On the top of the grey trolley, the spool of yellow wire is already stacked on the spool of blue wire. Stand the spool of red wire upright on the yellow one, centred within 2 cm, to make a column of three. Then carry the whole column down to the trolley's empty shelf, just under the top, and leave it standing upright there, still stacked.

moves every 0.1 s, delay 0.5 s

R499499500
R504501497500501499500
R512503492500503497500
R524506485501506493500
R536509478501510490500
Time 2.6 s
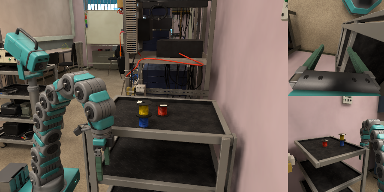C517 R461628419500600500510500599080e415563457

R541508475502513489500
R540505477503514488500
R535499480503514487500
R531494484503515487500
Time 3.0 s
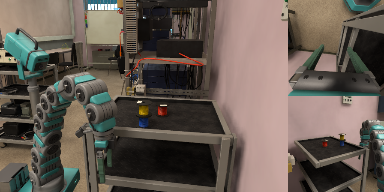C517 R467629415505600501515499599080e418565453

R526489489504515488500
R520484494505515489500
R515479498506515489500
R511475501506515490500
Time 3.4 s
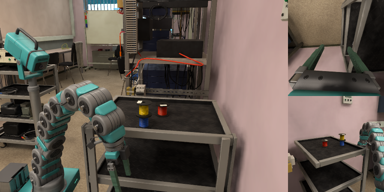C517 R485631404524597502536489593080e423572442

R507472505507515491500
R503469509508515491500
R498466513509514491500
R495464516509514492500
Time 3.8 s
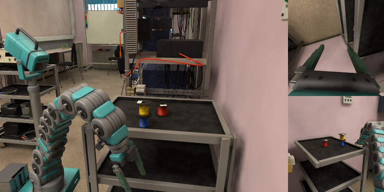C517 R493625402537593503551477583080e423573438

R492464519510514494500
R490463521511513494500
R488461523512513494500
R486461525512513494500
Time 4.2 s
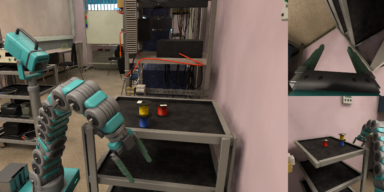C517 R495612405550586504564460566080e416569440

R486463527513513495500
R485464528514512495500
R484464529514511495500
R484466530514511496500
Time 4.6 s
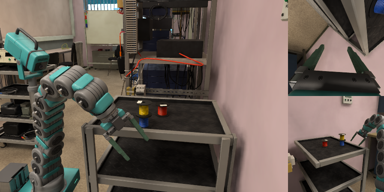C517 R490594415560580506571443540080e407563446

R485469530514511497500
R486471530515511496500
R487473530515510496500
R488475529515510497500
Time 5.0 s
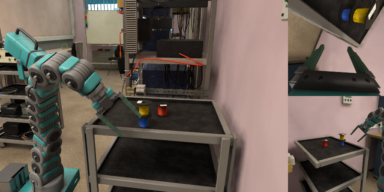C517 R484578427567573510572432514080e397558452

R489478529516510497500
R490481528516510496500
R493485527516509496500
R494486527516509496500
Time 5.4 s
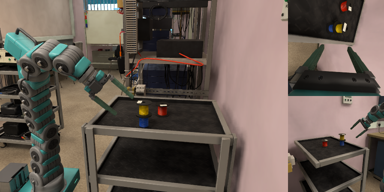C517 R478568439572568513569428490080e388554459

R496490525516509497500
R499494524516509497500
R500497523515509497500
R502500522516509497500
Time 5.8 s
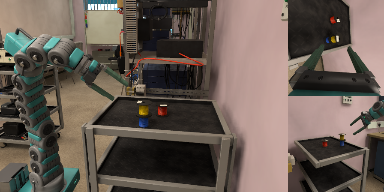C517 R475559451578560517562430463080e378551466

R505503521516509497500e486503522
R506506520516509497500
R509511518516509497500
R511512517516509496500
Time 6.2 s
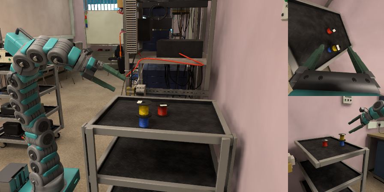C517 R474556462583552519552440439080e370551474

R514516516516509497500
R516521514516509497500
R518523512515509497500
R520525511515510497500
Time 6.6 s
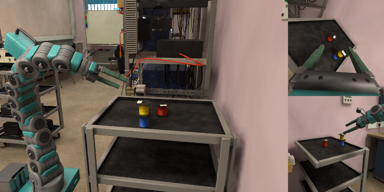C517 R477559471588543519539455420080e365553483

R523530509516510497500
R524533508516509497500
R521529506513508498500
R516521504508506499500
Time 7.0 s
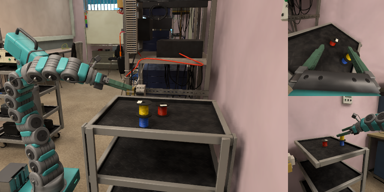C517 R483568478593534516525474407080e363556489

R509512502504503499500
R504505500
hold
R500499499500501500500
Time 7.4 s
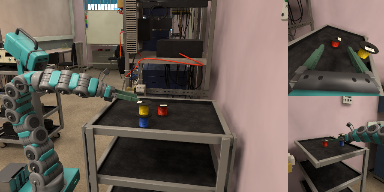C517 R494582482596527510511498401080e367561489

R500499499
hold
R504501499
R510504500
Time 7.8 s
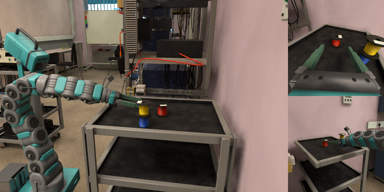C517 R496584482596526509509500400080e369562488

R520508501
R529513501
R534516502
R536515503500500499500
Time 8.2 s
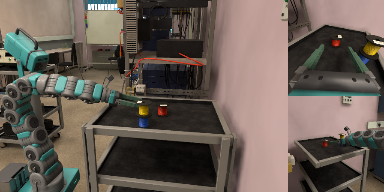C517 R496584482596526508508500400080e370562489

R536511502
R534507502
R528502502
R520500501
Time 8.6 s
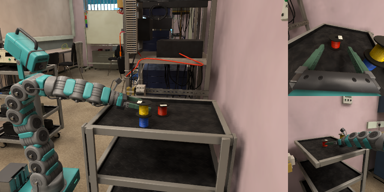C517 R508589483596527508508500400080e381563486

R510498500
R503498500
hold
R499500499501500499460
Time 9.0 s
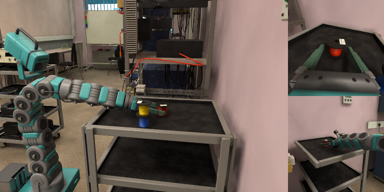C517 R524593484596527508508500400080e395564484

R499500499501500500460
R500500499500500500460
R500499500500500500460
R499499500500500500460
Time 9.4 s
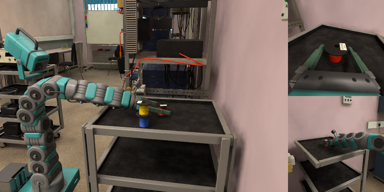C517 R526593484596526508508500400080e398565484

R499499499500500500460
R499500499500500500460
R499500499500500500460
hold
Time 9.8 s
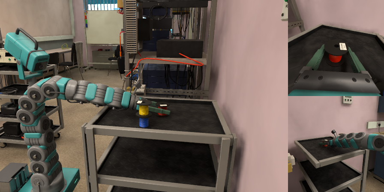C517 R526593484596526508508500400059e398565483

hold
R500491499
R499481498
R495468496
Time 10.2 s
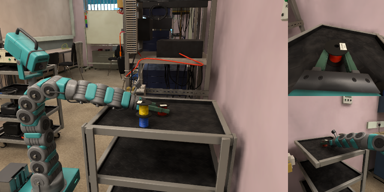C517 R526593484596526508508500400040e398565483

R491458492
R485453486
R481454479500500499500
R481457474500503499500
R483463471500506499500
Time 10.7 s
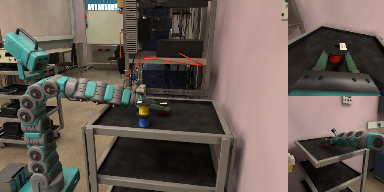C517 R525585483596526508508500400040e398562488

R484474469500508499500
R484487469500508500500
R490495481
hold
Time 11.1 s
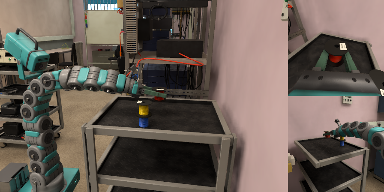C517 R519568477596526507507500400039e394557491

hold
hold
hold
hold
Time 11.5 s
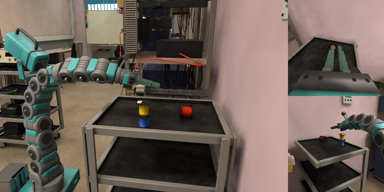C517 R512559464596526496496500400000e391555492

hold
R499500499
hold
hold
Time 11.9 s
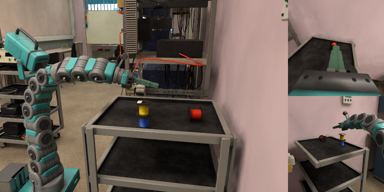C517 R512559464597526496496500400000e391555492

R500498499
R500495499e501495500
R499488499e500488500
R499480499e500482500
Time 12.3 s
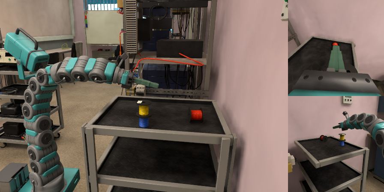C517 R512559464597526496496500400000e391555492

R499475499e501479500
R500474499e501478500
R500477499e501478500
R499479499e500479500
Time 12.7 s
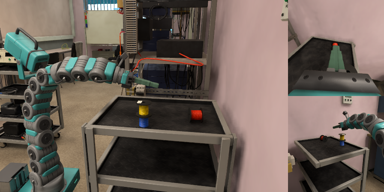C517 R512557464597526496496500400000e391553492

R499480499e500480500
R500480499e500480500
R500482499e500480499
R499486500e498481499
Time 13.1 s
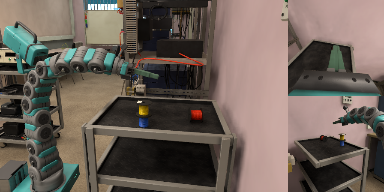C517 R512546464597526496496500400000e392543492

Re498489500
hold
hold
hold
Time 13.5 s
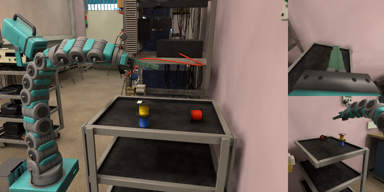C517 R512538464597526496496500400000e391535492

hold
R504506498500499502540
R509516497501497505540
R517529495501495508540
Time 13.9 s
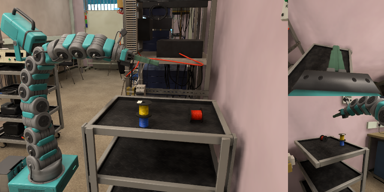C517 R512536464597526496496500400000e391532492

R522540493500494511540
R525547494500495513540
R525546496500496514540
R526545497499498514540
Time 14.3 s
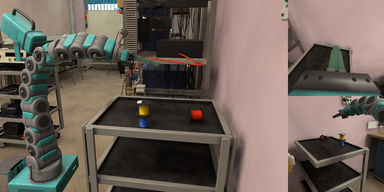C517 R514539464596529498498500400001e393532490

R526544498499500513540
R526544500499501513534
R524540502500502512500
R518532501500503510500
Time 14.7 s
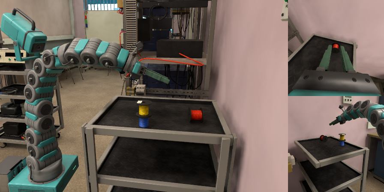C517 R525558462588547505506500400037e408536483

R511519502500502506500
R505509500500501503500
hold
hold
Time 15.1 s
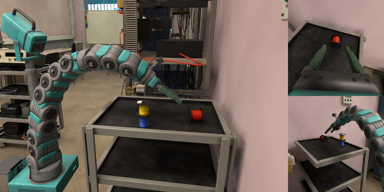C517 R538580462576565503503500400078e426542482

hold
hold
R499499500
R498498500
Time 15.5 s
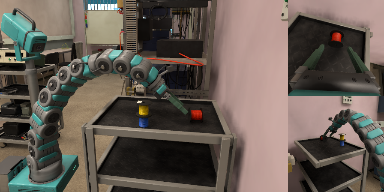C517 R540584462573568501502500400080e432545481

hold
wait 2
R504505499
R510511500
R516518500
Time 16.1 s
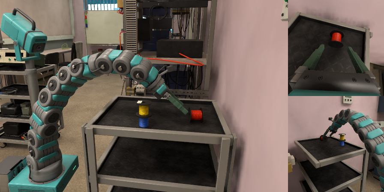C517 R540583462573568501502500400080e432545481

R518520501
R516517501
R511511500
R505505499
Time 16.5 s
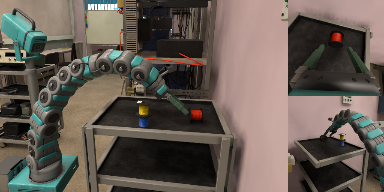C517 R543587462573568501502500400080e434546481

hold
hold
R499499499500501500494
hold
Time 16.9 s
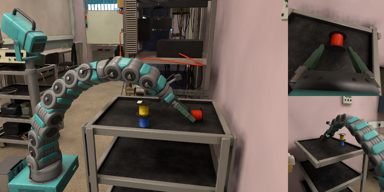C517 R550594463573568502502500400080e440551480

hold
R499499500500500500494
hold
R500499499500500500494
hold
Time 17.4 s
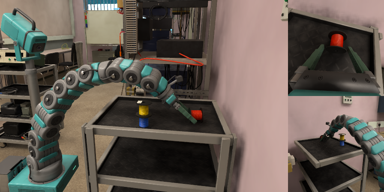C517 R550594462573568501501500400076e440551480

R499499500500500499494
hold
hold
hold
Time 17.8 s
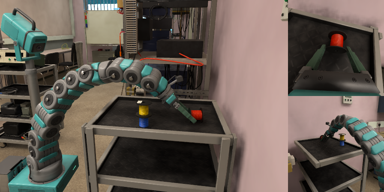C517 R550594462573568501501500400064e441551480

R499499499500500500494
hold
hold
hold
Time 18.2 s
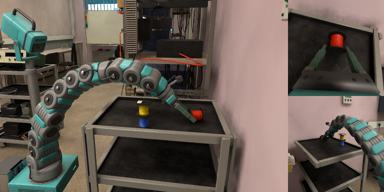C517 R550594463573568501501500400061e440551481

R498493501500499500500
R495488503500498500500
R488489510500495500500
R479494519501492500500
R469497527501489500500
R462498532500486500500
R458498533499484500500
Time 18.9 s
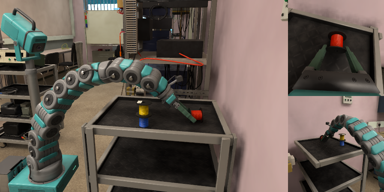C517 R549592463573568501502500400061e440550480

R457499533500483501500
R455499531500483501500
R454498528500482501500e469491500
R452499526500482501500
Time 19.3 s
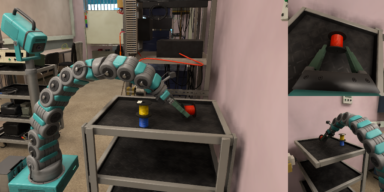C517 R539590472573568512516500401061e428545484

R455499521500483501500
R462500516500486501500
R472502510500490501500
R484506504500494501500
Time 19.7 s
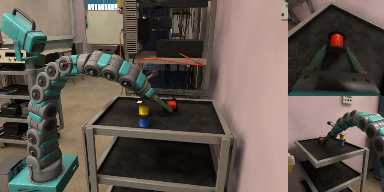C517 R518591488567568531543499410061e413540485

R493509500500497500519
R498506499
hold
R499499499
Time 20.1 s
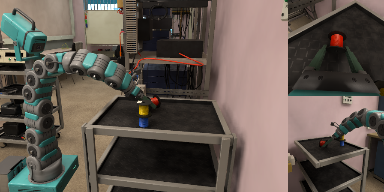C517 R503591495559568543559500419061e403538483

R499500499
hold
hold
hold
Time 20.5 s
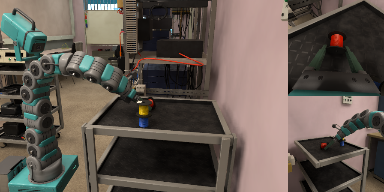C517 R500594496557568546562500422063e402538482

hold
hold
R500499499
hold
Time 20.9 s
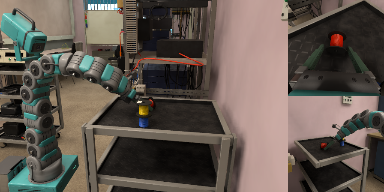C517 R500594496557568545562500422080e402538482

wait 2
R500500499498500502500
R500500500496500504500
R501500501493501505500
R502500501490501507500
R503500501488501509500
R504501501487501510500
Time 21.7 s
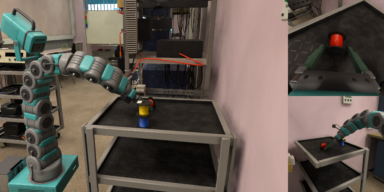C517 R500594496556570544562499422080e403538483

R503500502486501510500
R502499502487502509500
R502499501488502508500
R502500501489502508500
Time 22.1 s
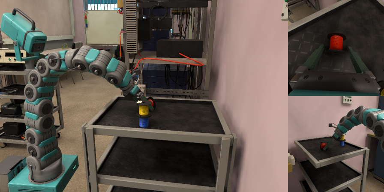C517 R501594496549581533561495421080e409537492

R503500500492502506500
R500500500495501504500
R499498499498500502500
R499499499499500501500
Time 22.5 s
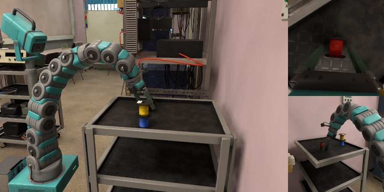C517 R503594497537592514561487422080e418538501

hold
R499499500500500500460
R499499500501500500460
R499499500501500500460
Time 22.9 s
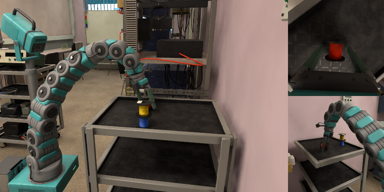C517 R504595498531595505560484422080e423540503

hold
R499500499500500500460
R499500499500500500460
R499499499500500500460
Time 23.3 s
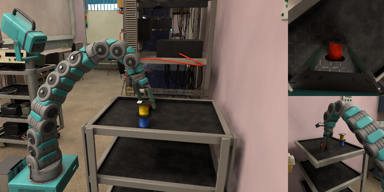C517 R504595498531595505560484422080e424540503

R499499499500500499460
R499499499500500499460
R499499499500500500500
hold
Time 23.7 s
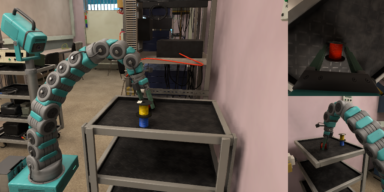C517 R504595498531595505560485422050e424540503

hold
hold
R498492498502500498500
R498484496504500496500
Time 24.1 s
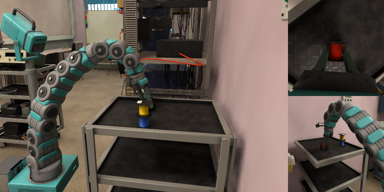C517 R504595498531595505560484422040e423540503

R498477494507500493500
R498473492510500490500
R498472491512500488500
R499472490513500487500
R499475490513500487500
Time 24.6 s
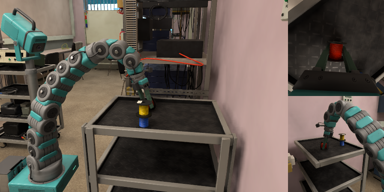C517 R504592497534594508560485421040e422539501

R500477489513500487500
R499478488512500487500
R499480486512500486500
R498480486512499486500
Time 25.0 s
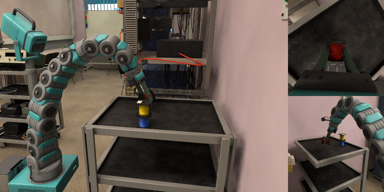C517 R503580493548584523558489419040e412534492

R499482485513499487500
R499484485513499487500
R500485483512499487500
R499488483512499487500
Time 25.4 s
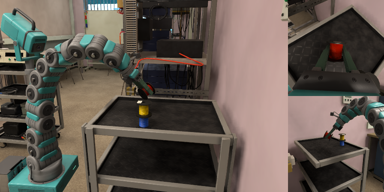C517 R503572489562570537556493418040e402533481

R499488481512499487500
R498490480511499487500
R499492480511499486500
R499494479511498486500
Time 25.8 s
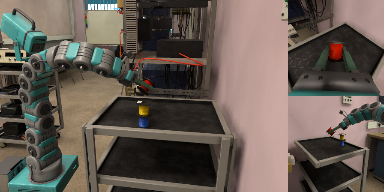C517 R503565483573547549557498418040e394537467

R498496478511497486500
R497498477511497486500
R497500477511498486500
R496501477510498486500
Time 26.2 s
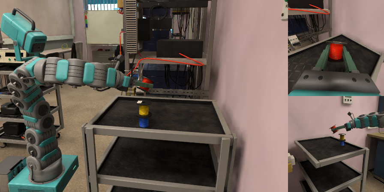C517 R503561474579523557558501419040e389546450

R496503478509497487500
R497503482507497490500e507527482
R497502489505498493500e506515490
R498501495
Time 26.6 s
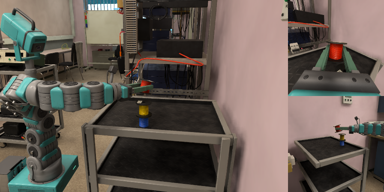C517 R502559464579495562562502421040e388563434

hold
hold
hold
hold
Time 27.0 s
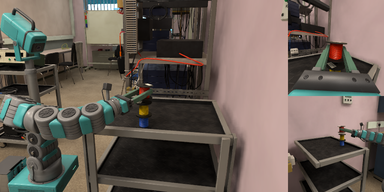C517 R501561455574474562565500424040e390575425

hold
R499499502
hold
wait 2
R499502502500500499500
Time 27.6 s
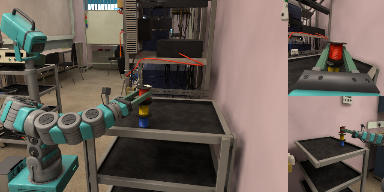C517 R501561454573473562565500424040e390576425

R499506502e500503499
R499507501e501501499
R499506499500500500540e501500499
R499503500e501499500
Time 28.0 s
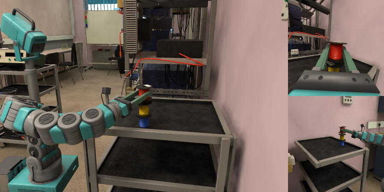C517 R501561455573473562565500424040e390576425

Re500499500
hold
hold
hold
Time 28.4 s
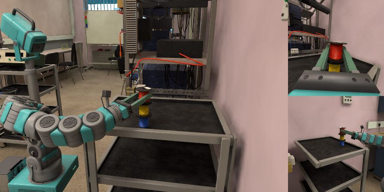C517 R501565455573472562565500424040e390577425

hold
hold
hold
hold
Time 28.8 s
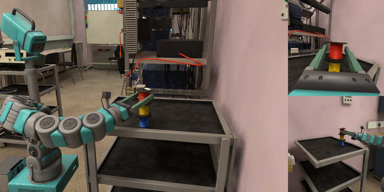C517 R501565455573472562565500424073e390577425

R492500494
R483500486
R472500477
R466501473
R469504477498503502500
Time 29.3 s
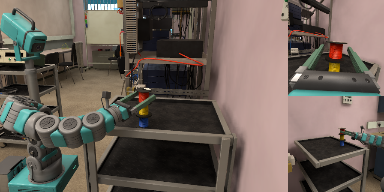C517 R500565455573472562565500424080e390576425

R477508487496507504500
R485512498495511507500
R492516505494513509500
R496517508494514510500
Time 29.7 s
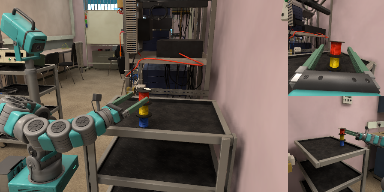C517 R488566445574472562564500423080e381577422

R497517510494515511500
R497517509495515512500
R497516509495515512500
R497518510496515512500
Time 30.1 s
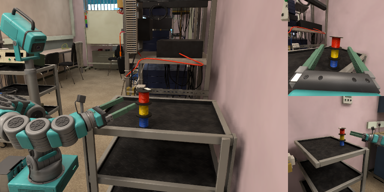C517 R483571443584483551552500415080e367575427

R497516509497515512500
R497518510498514512500
R497516509498514512500
R497518509499515513500
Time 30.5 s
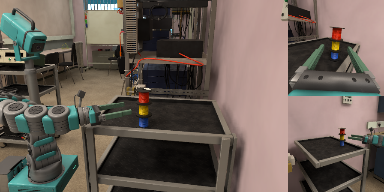C517 R482578447595501532532500405080e357568441

R496516508499515512500
R497512506499511509500
R498507504500507506500
R499505501
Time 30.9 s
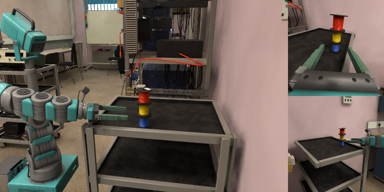C517 R480587452598520507507500400080e354560458

R500502500500501501500
hold
hold
hold
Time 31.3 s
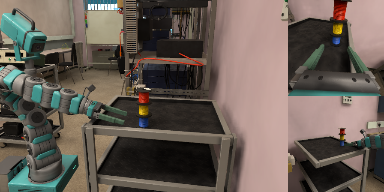C517 R479591454595531493493500400080e356551475

hold
R501501499
R502501498
hold
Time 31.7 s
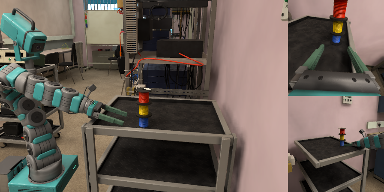C517 R479591454595532492492500400080e357551476

hold
R500500500
hold
R503501499
R510501498500499499500
R520502498500498498500
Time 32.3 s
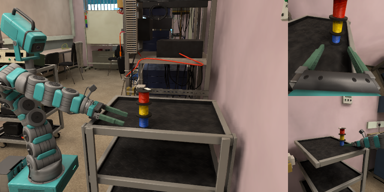C517 R479592454595532492492500400080e357551475

R530502497500497497500
R536501497500497497500
R536501497500499498500
R531500499
R522499500
R514499499
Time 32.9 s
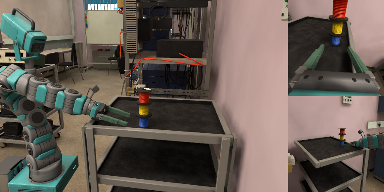C517 R487592453595529495495500400080e363554466

R506499499
hold
hold
R500499500500500499460
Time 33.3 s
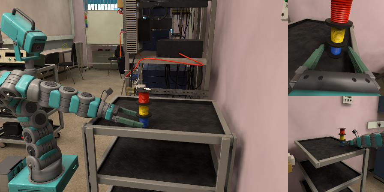C517 R500593453596528497497500400080e375556458

R500499500500500500460
R500499500500500500460
hold
hold
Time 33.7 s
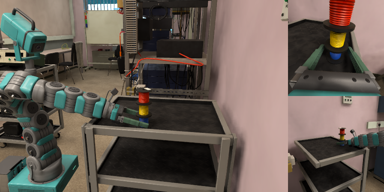C517 R502593452596528496496500400080e376556456

R499500500500500500460
R499500500500500500460
R500499500500500500460
R500499500500500500460
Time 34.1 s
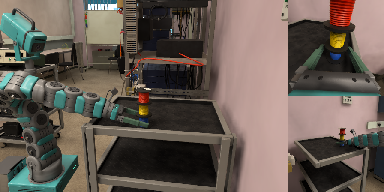C517 R502593452596528496496500400073e376557456

R500500500500500500463
hold
hold
hold
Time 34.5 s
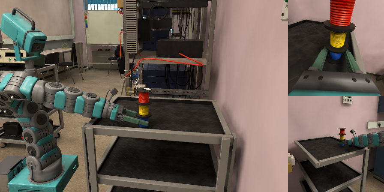C517 R502593452596528496496500400041e376557456

hold
R500495499
R500489499
R499481500
R499476499
R499479500
R500485500
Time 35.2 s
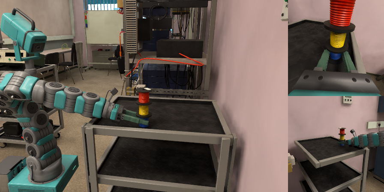C517 R502593452596528496496500400035e376556457

hold
R499496499
R499498499
hold
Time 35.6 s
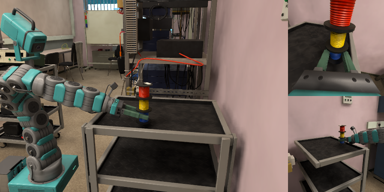C517 R502585452596528496496500400035e377548466

hold
hold
hold
R498498500
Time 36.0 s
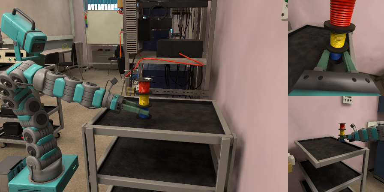C517 R502582452596528496496500400035e377547468

hold
R499499499
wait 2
R499498495
R499499489
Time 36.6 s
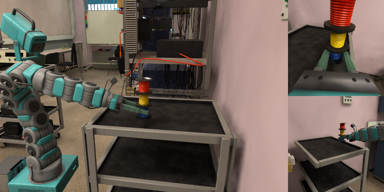C517 R502582452596528496496500400035e377547468

R499499480500502500500
R499499472
R499499465500503499500
R499499460500503499500
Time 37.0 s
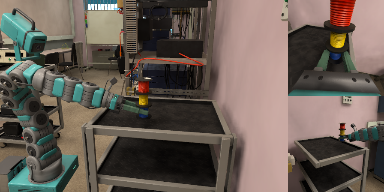C517 R502582451596528496496500400035e377547468

R499499458500503500500
R499499457500504500500
R499499464
R498502472500502499500
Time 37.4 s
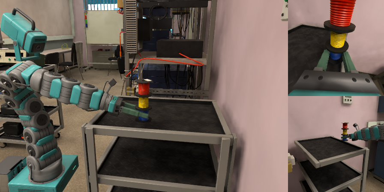C517 R502582438596527493493500400035e378547463

R499507479500500500500
R499513484500498500500
R499523490500496499500
R499532495500493499500
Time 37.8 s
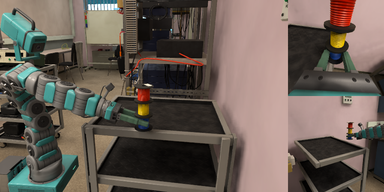C517 R502582422596528490489500401035e381548456

R500538498500492500500
R500542501500491501500
R499542503500490501500
R499541503500490500500
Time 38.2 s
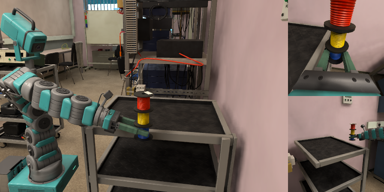C517 R501591415596527494493500400035e381553446

R499542503500490500500
R499542503500490500500
R499540503500491500500
R499540502500491501500
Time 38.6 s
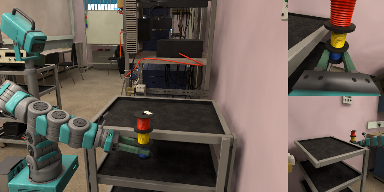C517 R501609415596527507507500400035e381567432

R499534503500492501500
R499529501500493500500
R499520501499495500500
R499512501500497500500
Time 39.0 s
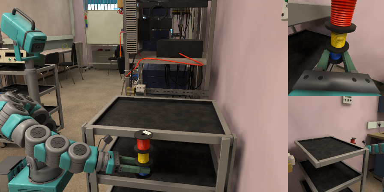C517 R501626415594527519520500402035e383581421

R499505502
hold
hold
hold
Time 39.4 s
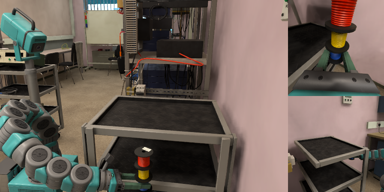C517 R501639416592527529530500405035e387589414

hold
hold
hold
R499498501
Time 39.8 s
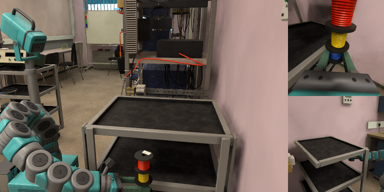C517 R501641416591527530531500405035e387590414

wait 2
R500497506500498500500
R501497512500496500500
R502497520499495500500
R503498527500493499500
R503498530500492499500
R503498530500492500500
R503497531500491500500
R503498531500491500500
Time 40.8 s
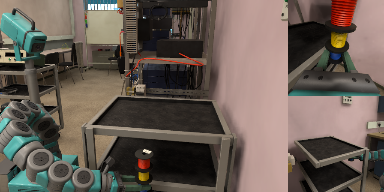C517 R501640420590528533535500406035e389589414

R503499531500492500500
R503498531500492499500
R503498531500492499500
R503498530500492500500
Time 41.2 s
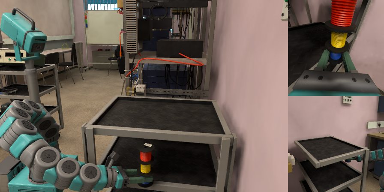C517 R503640433586528544545500411035e394588416

R503498530500491500500
R503498531500491500500
R503499531501492500500
R503498530501492500500
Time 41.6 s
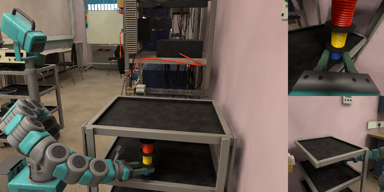C517 R505640448579528555557500418035e399588418

R503498530500492499500
R503498530500492499500
R502498529500492500500
R502499526500493500500
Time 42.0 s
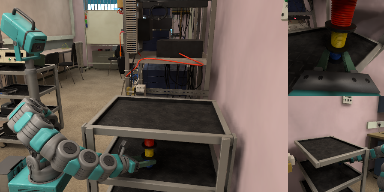C517 R507640459572528564567500425035e406587421

R501504519500495499500
R500509512500496499500
R500515506
R500518502
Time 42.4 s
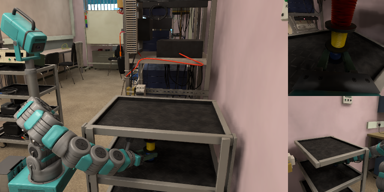C517 R508640472563528572575500434035e414586425

R499515500
R499511500500500500540
R499505500500500501540
R499501500500500501540
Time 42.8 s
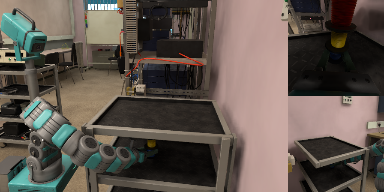C517 R509643480558528577580500440035e419589426

R499499500500500500540
R499500501500500500536
hold
hold
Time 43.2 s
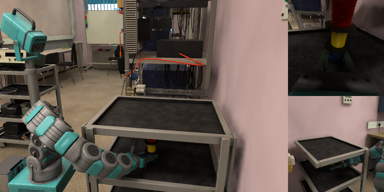C517 R509650480558527577580500440035e420593424

R500499500
hold
hold
hold
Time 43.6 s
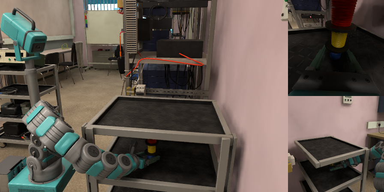C517 R509650480558528577580500440067e420593424

R496497496
R493494491
R488491485
R483489478500500499500
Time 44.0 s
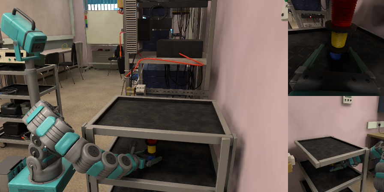C517 R509650480558528577580500440080e420593424

R478488472501501499500
R476488469
R475489468501501499500
R475491467502501499500
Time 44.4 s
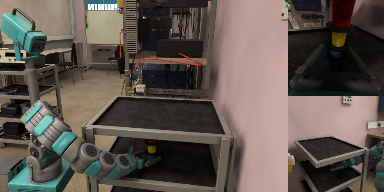C517 R506648476558528577580500440080e417591423

R476494471502500499500
R480496475502501498500
R486497482
R490498488
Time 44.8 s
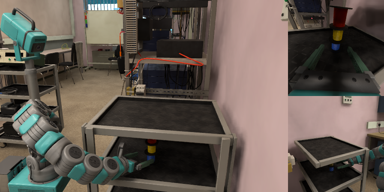C517 R496643463560526576578500438080e406589418

hold
hold
R500499500
hold
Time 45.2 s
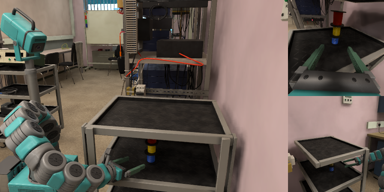C517 R487641451562523576578500437080e397590413

hold
hold
hold
hold
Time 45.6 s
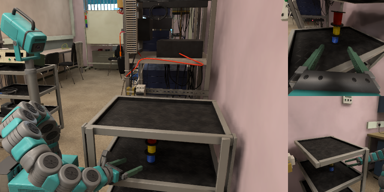C517 R486641450561523576578500437080e396590412

hold
hold
hold
hold
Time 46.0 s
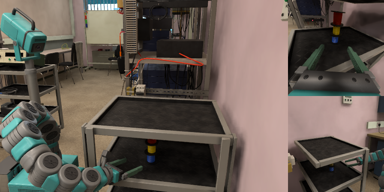C517 R486641450561523576578500437080e396590412

hold
hold
hold
hold
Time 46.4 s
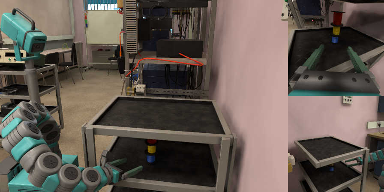C517 R486641450561523576578500437080e396590412

done
